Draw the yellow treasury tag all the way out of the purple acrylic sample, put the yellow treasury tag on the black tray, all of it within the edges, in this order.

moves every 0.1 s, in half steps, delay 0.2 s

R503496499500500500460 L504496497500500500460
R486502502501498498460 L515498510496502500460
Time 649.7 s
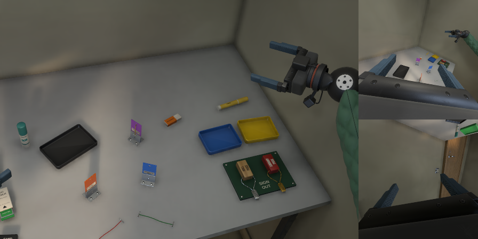C549 R573689469415517550453522414110e650733331 L421701388557510582582501443110e431687223

R461514506505494496460 L532500533491502500460
R434526513505490494460 L548502555487504500460
R415534516506488492460 L561504568482504500460
R413534515507488490460 L567504576478504500460
R424528512509486487500 L573504577478506500500
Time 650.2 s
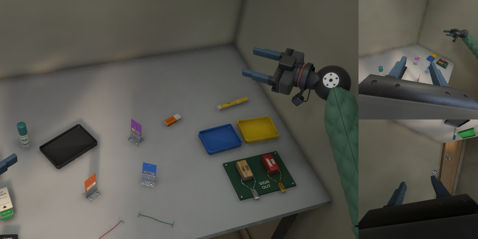C549 R563693472413518547459526413054e647731334 L428702396559515579580497441050e427684228

R443520509511482483500 L570502573479506500500
R459512505514476482500 L569502570479504500500
R463510506515472481500 L570500573478504500500e493506600
R464512508516472479500 L571502576478506500500e506522605
R457514509516474479500 L572504578478506500500e509518611
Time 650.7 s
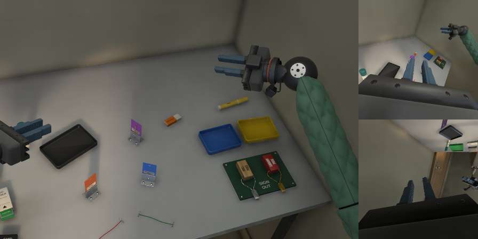C549 R545700475410526534478540411024e643726345 L446704416563530572578484439020e416674248

R448518509514472478500 L571502580478504500500
R445520510514472478500 L571504576478504500500
R443518510516472479500 L571504576479506500500
R445516510516474479500 L571502576480506499500
R443516510517474477500 L571502576478506500500
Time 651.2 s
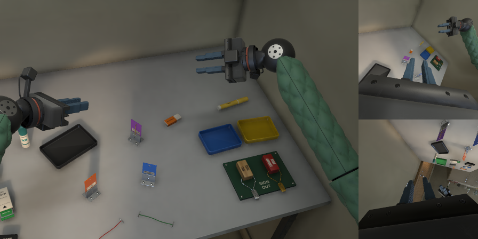C549 R532706478410541515509553415024e642715361 L464706437567542561574471440020e418676274

R443516509516474479500 L571502576478504500500
R441516510516472479500 L572500578479504500500
R443518510517472477500 L557500559484504501500
R443518510517472477500 L531498527
R443518509516474479500 L506496501
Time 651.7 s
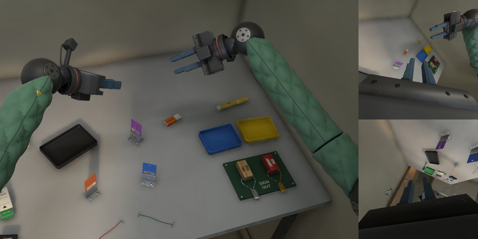C549 R516712482418557501540559430024e633702375 L482708458570552549571459443020e426678302

R440514507516474479500
R454510505512480481500 L500494496
R480504503507490490500
hold
R505494498 L507496499
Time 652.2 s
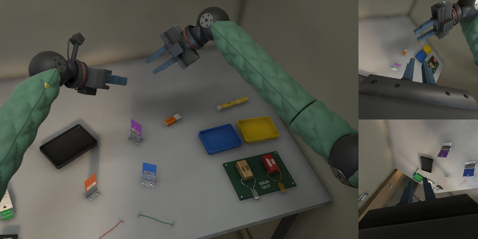C549 R502717485430571492564557448024e618684387 L484708460570553548571458443020e428678307

hold
hold
L499496497
R503492495 L500494496
hold
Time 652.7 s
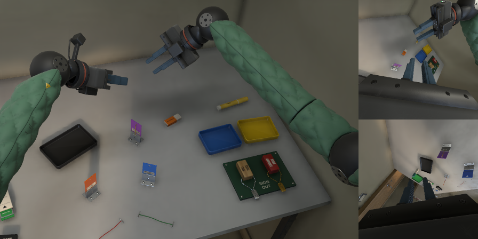C549 R502717485430571492564558449024e618684387 L484708460570553548571458443020e428678307

R505492496
L504496497
R504496497
hold
R502498496 L502498496
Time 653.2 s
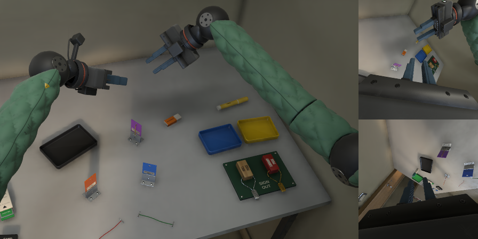C549 R502716484430571492564558449024e618684387 L484708460570553548571458443020e428678307

R502506496e480486512 L502506496e513518518
R504516497e480498512 L503516499e513530518
R504528500e478510511 L503528499e512542520
R503538499e475516509 L503536499e511546517
R502548496e476520508 L502550496e514552516
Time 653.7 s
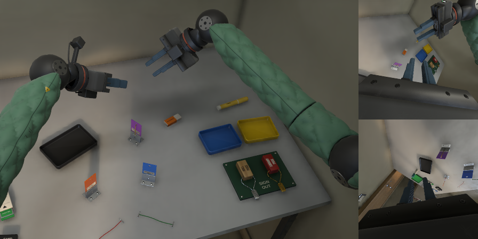C549 R502719484430571492564557449024e619686387 L484711460570553548571458443020e428681307

R502542496e476518508 L501544498e514548516
R504534497500500500500e477516509 L501536498e511546517
R504534497e477518509 L504534497e511546517
R504532497e477518509 L504534497e511546517
R504534497e477518509 L504534497e511546517
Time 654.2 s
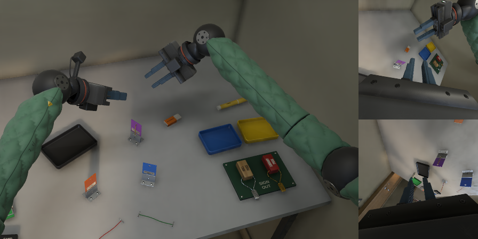C549 R502731484430571492564557448024e618696387 L484723460570553548571458443020e428691307

R501534498e477518509 L501534498e511546517
R502536496e479520509 L501536498e511548517
R502538496e480522508 L501540498e511548517
R503536499e480520508 L503536499e511546517
R503536499e478522507 L504536497e511548517
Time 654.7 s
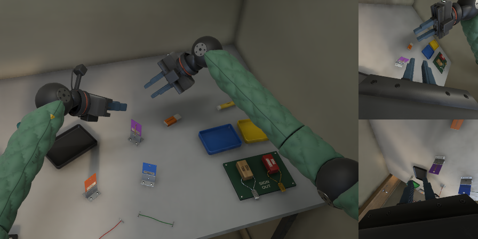C549 R502742484430571492564557448024e618707387 L484733460570553548571458443020e428702307

R504538497e478524507 L504536497e512550515
R504536497e480522508 L501538498e512548515
R502536496e480520508 L501536498e511546517
R504536497e480520508 L501538498e510548515
R504534497e480520508 L503534499e510546515
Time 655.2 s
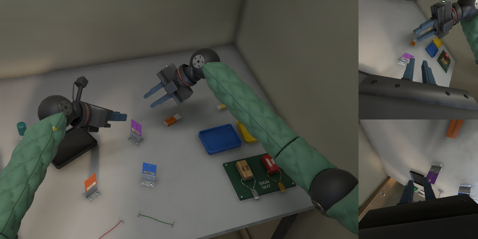C549 R502753484430571492564557449024e618718387 L484744460570553548571458443020e428713307

R503534499e480520508 L504536497e510546515
R501536498e478520507 L504534497e510546515
R502532496e480520508 L501532498e510546515
R502524496e482520509 L501526498e508542515
R503512499e482508509 L501512498e508530515
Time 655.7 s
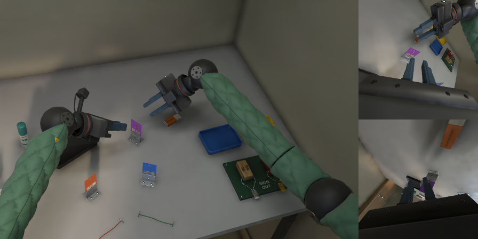C549 R502763484430571492564557449024e618728387 L484755460570553548571458443020e428723307

hold
hold
hold
hold
hold
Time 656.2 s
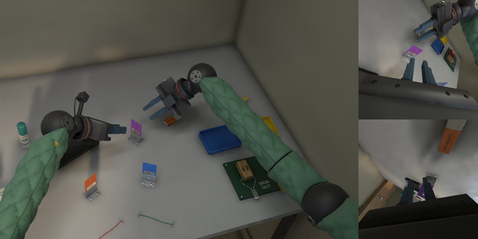C549 R502766484430571492564557449024e618733388 L484757460570553548571458443020e428728307

R489506478500496500494
R478516457500492500500
R472518449500490500500
R476516456500492500500
R483510468
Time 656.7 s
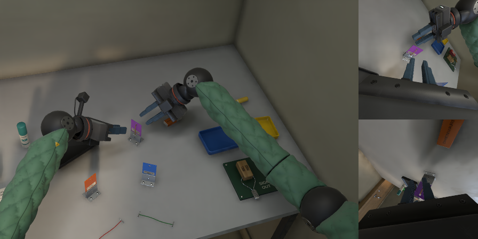C549 R499769479430571489566557451018e617735386 L484758460570553548571458443020e428729307

R491504479
R497498489
hold
hold
R502496496500500500482
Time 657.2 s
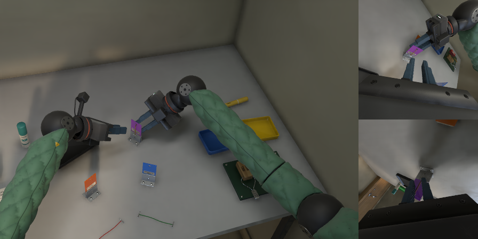C549 R495771473431571488567557453018e615738383 L484757460570553548571458443020e428728307

hold
hold
hold
R506498501505496496500
R510498507510492485500
R518496514515490476500
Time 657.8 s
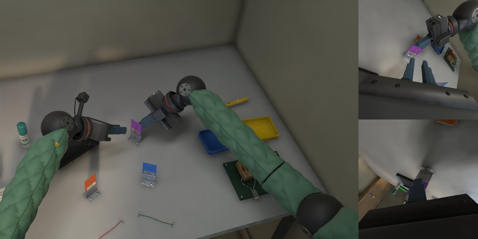C549 R495771473431571488567557453000e615738383 L484758460570553548571458443020e428728307

R523496517516490474500
R526502518516490474500
R526504520517490473500
R522508514517490473500
R517508511516490474500
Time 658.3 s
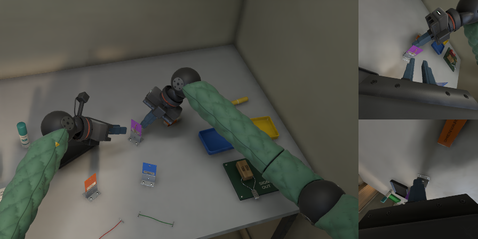C549 R499772478449585493582546466000e615731388 L484758460570553548571458443020e428729307

R514512507517488473500
R511510506517488473500
R506510501517490473500
R503506499517490473500
R501502498513492480518
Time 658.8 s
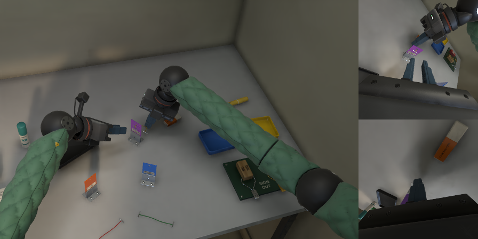C549 R503776480471596502594528481000e612724391 L484758460570553548571458443020e428728307

R502498496507496490500
hold
hold
hold
hold
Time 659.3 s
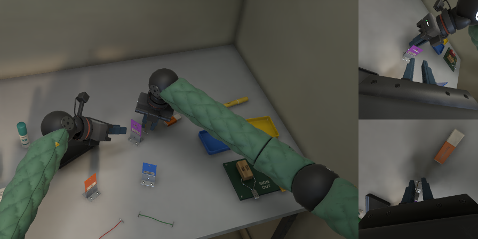C549 R503777481483598508597518487018e609721392 L484758460570553548571458443020e428728307

R502494505502492501500
R505490521504476497500
R518490518506464497500
R535492494508462497500e523496512
R542498481509446496500
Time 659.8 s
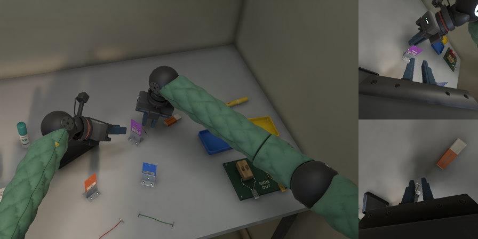C549 R503776483483598508598517498018e608719393 L484758460570553548571458443020e428728307

R523496487514418494500
R505496494518398491500 L501496498
R500496496518392491500 L501498498
R494502486513410489511
R488514467503446481500
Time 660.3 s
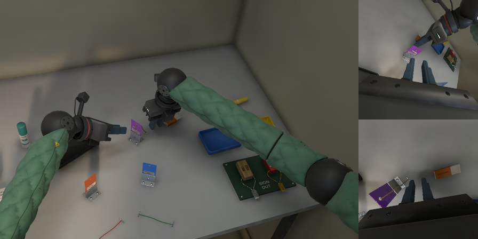C549 R508777481483598509578508562018e617719396 L484757460570553548571458443020e428728307

R485518460499476481500
hold
R501500494
hold
R502496496 L503496499
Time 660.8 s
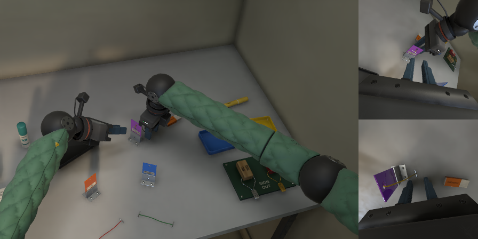C549 R506780476492599506552499586029e613717396 L484758460570553548571458443020e428728307

hold
hold
hold
L502496496
hold
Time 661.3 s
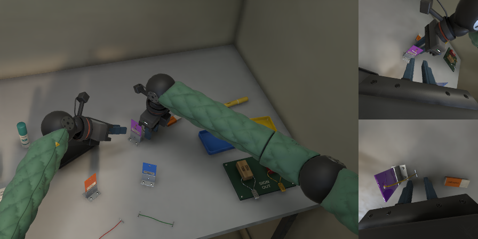C549 R506780476491599506552499586029e613717396 L484758460570553548571458443020e428728307

hold
L503496499
hold
hold
hold
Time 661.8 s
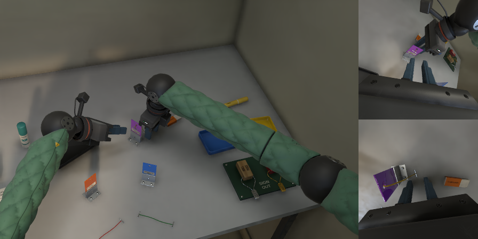C549 R506780476491599506552499586029e613717396 L484758460570553548571458443020e428728307

hold
hold
hold
hold
hold
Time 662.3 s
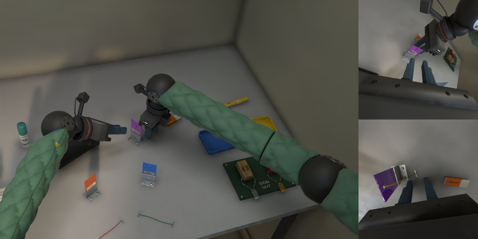C549 R506780476491599506552499586029e613717396 L484758460570553548571458443020e428728307

hold
hold
hold
hold
hold
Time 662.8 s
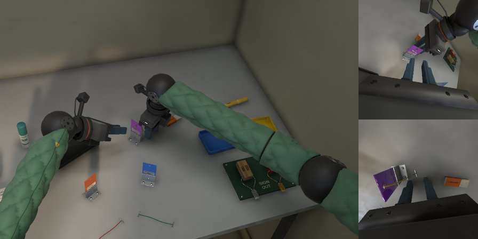C549 R506780476491599506552499586029e613717396 L484758460570553548571458443020e428728307

hold
hold
hold
hold
hold
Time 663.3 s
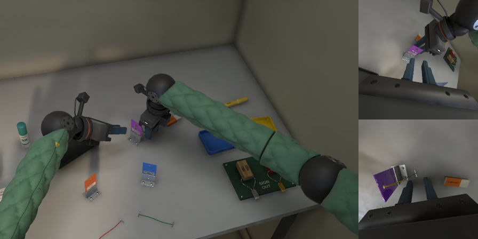C549 R506780476491599506552499586029e613717396 L484758460570553548571458443020e428728307

hold
hold
hold
hold
hold
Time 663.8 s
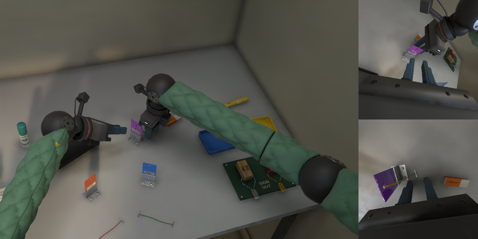C549 R506780476491599506552499586029e613717396 L484758460570553548571458443020e428728307

hold
hold
hold
R493502501489500490486
R488506501482502482500
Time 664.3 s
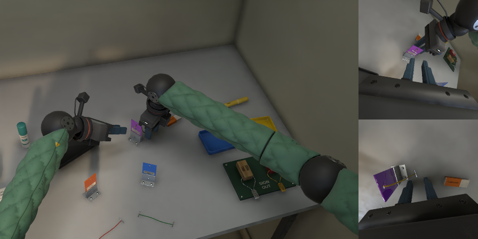C549 R506780476491599506552499586029e613717396 L484758460570553548571458443020e428728307

R488506496485502485500
R502508496 L501498498
hold
R506496497500500500485 L505494498
R506496497500500500500
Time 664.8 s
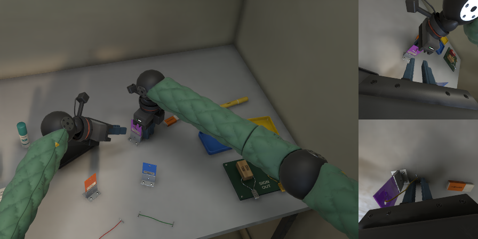C549 R504783476500600497553503585015e598709394 L484758460570553548571458443020e428729308

R500492496502500501500 L499496497
R494474499507500508500
R487450500515500515500e525500513
R486436502518500518500
R486434502517500520500
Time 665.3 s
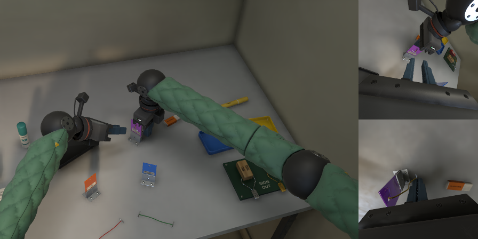C549 R503780477497600500553502585001e600710394 L484758460570553548571458443020e428728307

R484434501517500520500
R484442501518494518500
R489462499520460506500
R498484499520422492500
R501494498519404485500
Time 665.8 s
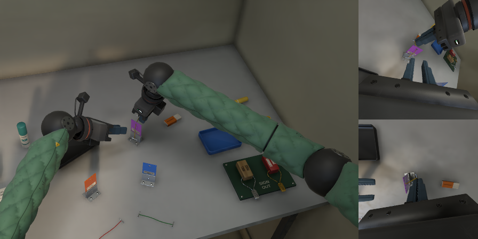C549 R498765477481597516549496587001e615713399 L484758460570553548571458443020e428729307

R503496499520400483500e485468510 L503498499
R504496497520402483500 L510508503500496500500
R504494497522400484500 L520520506498492499500
R504494497520400483500 L525526509498492499500
R504496497519406485500 L522522509500492500500
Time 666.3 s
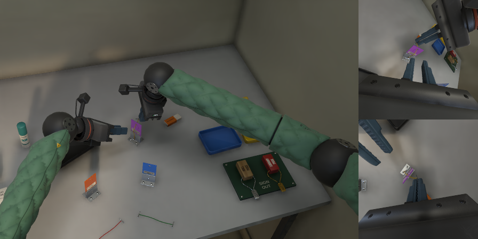C549 R498764477480597517464477590001e618708402 L485759460569553549572458444020e428729307

R501496498512442490500 L513512505
R501496498506478497500
hold
R502496496500500500500
hold
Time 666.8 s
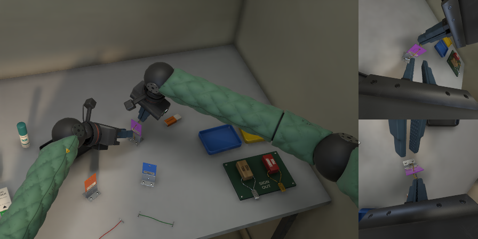C549 R498764477480597517421474556001e619704404 L488764462567553552574457448020e430732308

R504496497
hold
L503496499
hold
L503496499
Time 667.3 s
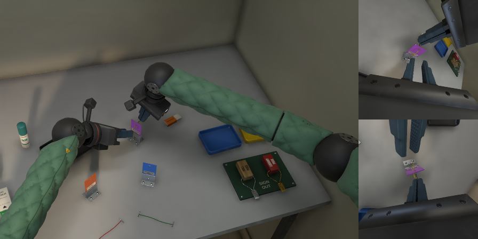C549 R498764477480597517421474556001e619704404 L489764462567553552574457448020e430732308

hold
hold
hold
R500496496 L509500509
R500496491499498502500 L517502520499498502496
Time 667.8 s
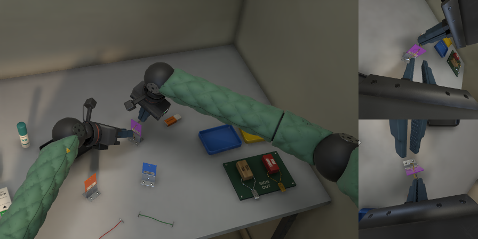C549 R498764477480597517421474556001e619704404 L489764462567553552574457448020e430732308

R497496489 L520504522
R498496490 L514502516
R495496488 L511500513502500501500
R495496488 L509498509
R495496488e473494495 L508498506
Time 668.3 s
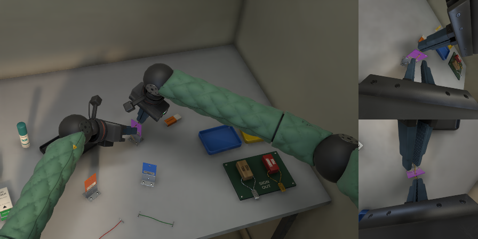C549 R497764476479597516421474555001e619705404 L492765467567554552574457449016e433733312

R497496489 L506496505
R499494493 L504496505
R501496494 L504496502
hold
hold
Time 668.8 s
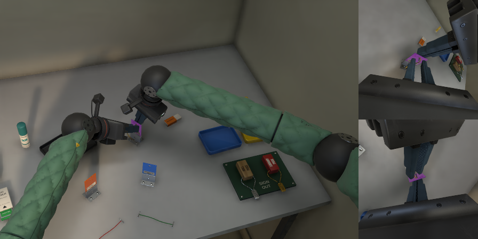C549 R496764474479597516421474555001e619704404 L493766469566554552574458448016e435733315

hold
hold
hold
hold
hold
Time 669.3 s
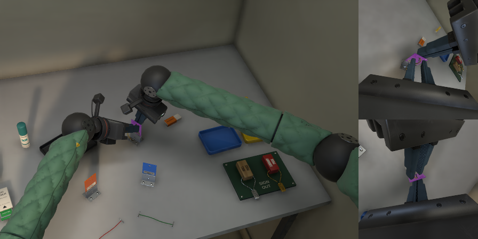C549 R496764473479597516421474555001e619704404 L493766469566554552575458448016e435733315

hold
hold
hold
hold
hold
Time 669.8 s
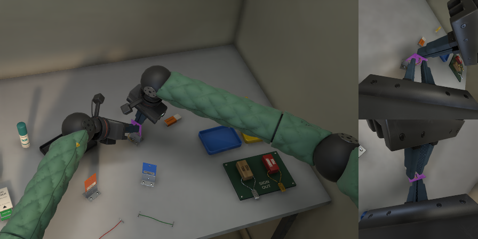C549 R496764473479597516421474555001e619704404 L493766469566554552575458448016e435733315

hold
hold
hold
hold
hold
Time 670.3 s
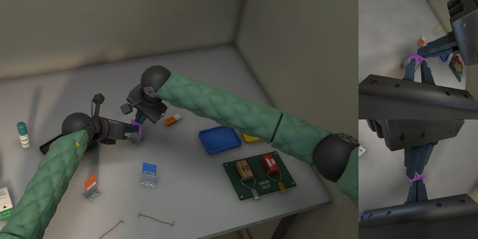C549 R496764473479597516421474555001e619704404 L493766469566554552575458448016e435733315

hold
hold
hold
L503496499500500500484
hold
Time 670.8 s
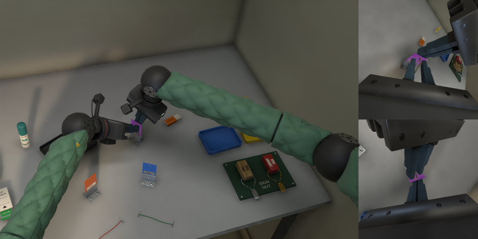C549 R496764473479597516421474555001e619704404 L493766469566554552575458448016e435733315

hold
hold
R502496496500500500519
hold
hold
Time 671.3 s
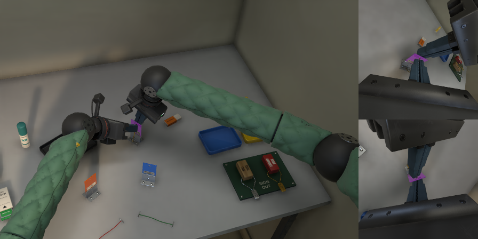C549 R495764473479597516421474555001e619704404 L493766469567553552574458448002e435733315

R503496499
R508490506500504500500 L497496492
R517478520496514503500 L490496481
R523468525497524505500 L483494473
R519466519498530508500 L479490471
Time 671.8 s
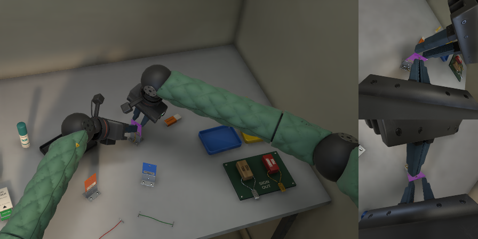C549 R496763474480597516422474557020e619704404 L493766468567554552574458448002e434733314

R510470507500532509500 L475476474500500504500
R506472505502534510500 L463456476502498513500
R504470505502536510500 L445440480503496520500
R505468503503536511500 L433438481502496522500
R504466500503534511500 L425448483502496522500
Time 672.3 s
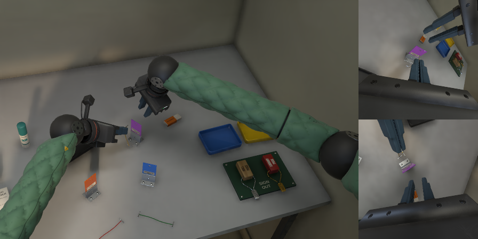C549 R499756479478595521443470577020e623704405 L485760461563557553577463449002e428729308

R506468501502534510500 L417470486504494522500
R505472503501528507500 L413492488504494522500
R504484502500516504500 L410504491504494522500
R503492499 L413510493504496522500
L417510490503496520500
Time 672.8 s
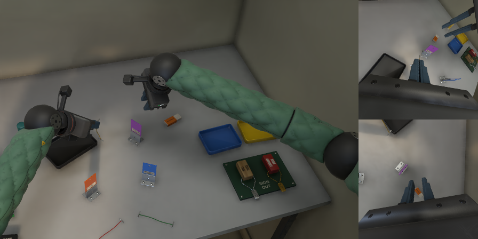C549 R500749479477593529470465589020e626704405 L463752458548566558585480452002e418717301

L414510491503496520500
L413510490503496520500
L434508492502496517500
L464504495
hold
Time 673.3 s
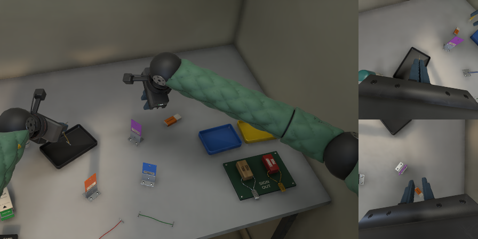C549 R500749479477593529470465589020e626704405 L440756456534571561589497454002e414711296

L503496499
hold
hold
hold
hold
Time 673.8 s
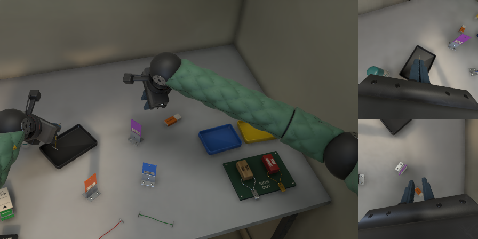C549 R500749480477593529470465589020e626704405 L438757456531572562589500455002e413710295

hold
hold
hold
hold
hold
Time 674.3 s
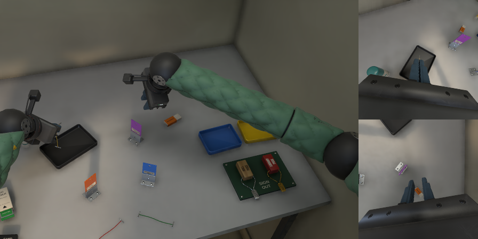C549 R500749479477593529470465589020e626704405 L437757456531572562589500455002e413710295

hold
hold
hold
hold
hold
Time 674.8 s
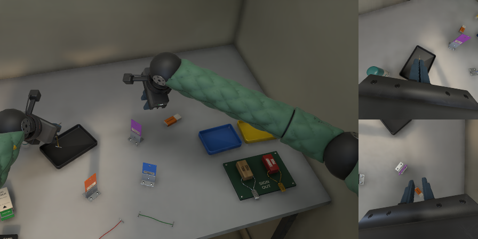C549 R500749479477593529470465589020e626704405 L438757456531572562589500455002e413710295

hold
hold
hold
hold
hold
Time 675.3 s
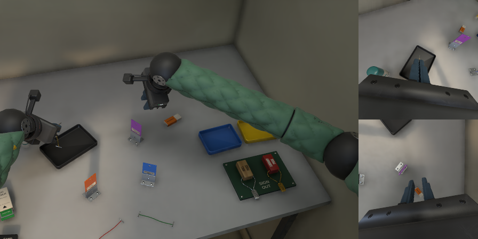C549 R500749479477593529470465589020e626704405 L438757456531572562589500455002e413710295

hold
hold
hold
hold
hold
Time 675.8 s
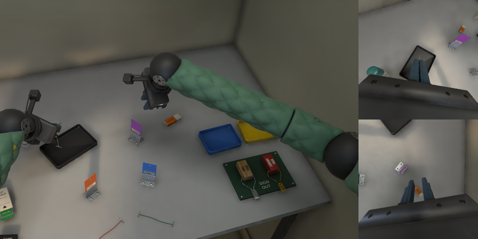C549 R500749479477593529470465589020e626704405 L438757456531572562589500455002e413710295

hold
hold
hold
hold
hold
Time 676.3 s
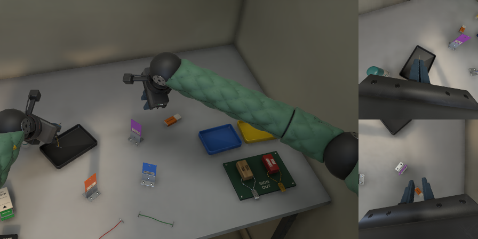C549 R500749479477593529470465589020e626704405 L438757456531572562589500455002e413710295

hold
hold
hold
hold
hold
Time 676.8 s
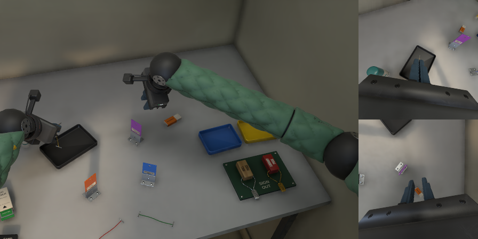C549 R500749479477593529470465589020e626704405 L438757456531572562589500455002e413710295

hold
L515518506493500505500
L528540515484500510500
L536552521478500511500
R503498499 L533550519478500511500
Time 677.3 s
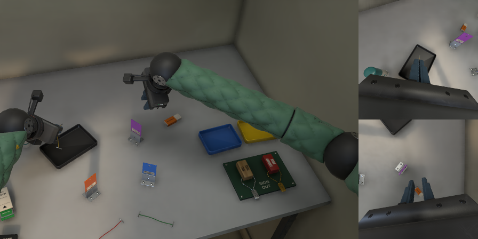C549 R500749479477593529470465589020e626704405 L439760457530575559589500455002e414711296

L527544517484500510500
L521538511490500506500
R502494496 L517534507
L512532504499498502500
L513532505
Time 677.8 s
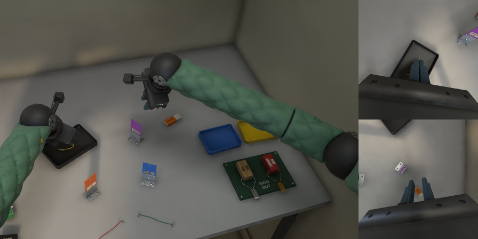C549 R500749480477593529470465589020e626704405 L446773462524585548589500455002e420715309

L512528507
L507516504
hold
hold
hold
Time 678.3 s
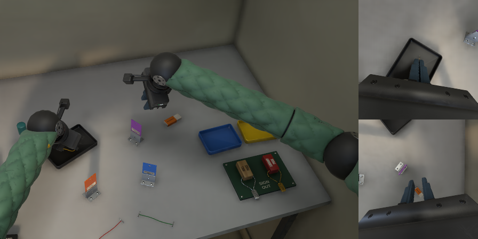C549 R500749480477593529470465589020e626704405 L448780464524585548590500456002e423718311

hold
L503496499
hold
hold
hold
L502496496500500500528
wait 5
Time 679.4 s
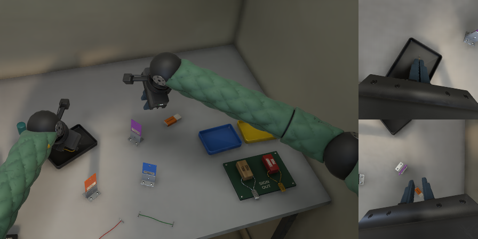C549 R500749479477593529470465589020e626704405 L448780463524585548590500456002e423718311

hold
hold
L501482498
L500458496
L497438489502500501520
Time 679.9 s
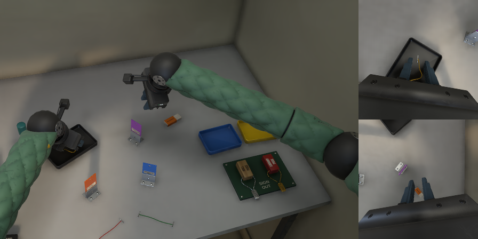C549 R500749480477593529470465589020e626704405 L448780463524585548590500456030e423718311

L493432483
L490430472509502496500
L484426462519502490500
L478420452524500488500
L475416449525500486500
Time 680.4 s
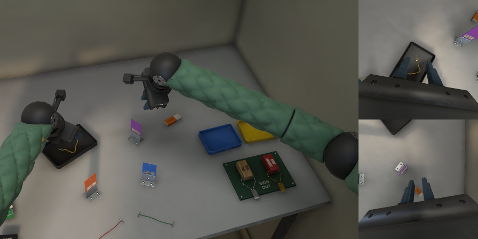C549 R500749479477593529470465589020e626704405 L447766460525583550589500455050e418713306

L483434459519500490500
L493464478510500494500
hold
R503498499 L502498501
R503496499
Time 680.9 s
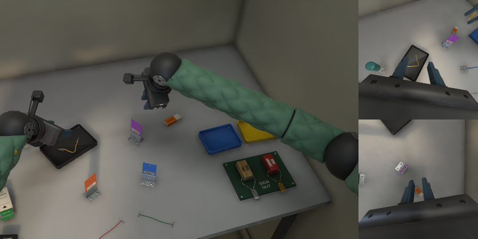C549 R500749479477593529470465589020e626704405 L442750450531571563589500455050e410706289

hold
L502494496
R502496496 L502494496
hold
hold
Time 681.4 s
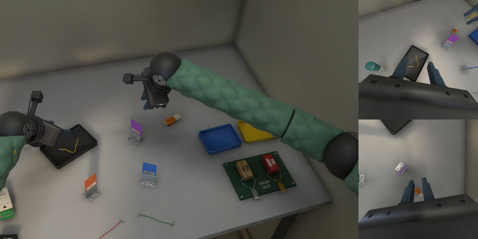C549 R500749480477593529470465589020e626704405 L441750450532571563589500455050e410706289

hold
hold
hold
hold
hold
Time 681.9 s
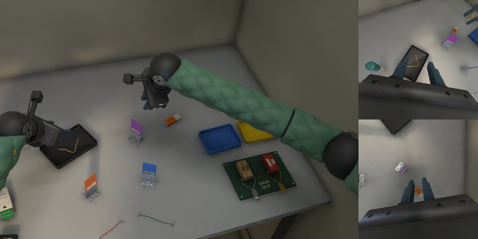C549 R500749480477593529470465589020e626705405 L441750450532571563589500455050e410706289

hold
hold
hold
hold
hold
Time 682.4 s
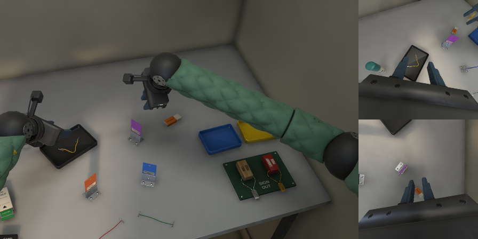C549 R500749479477593529470465589020e626705405 L441750450532571563589500455050e410706289

done
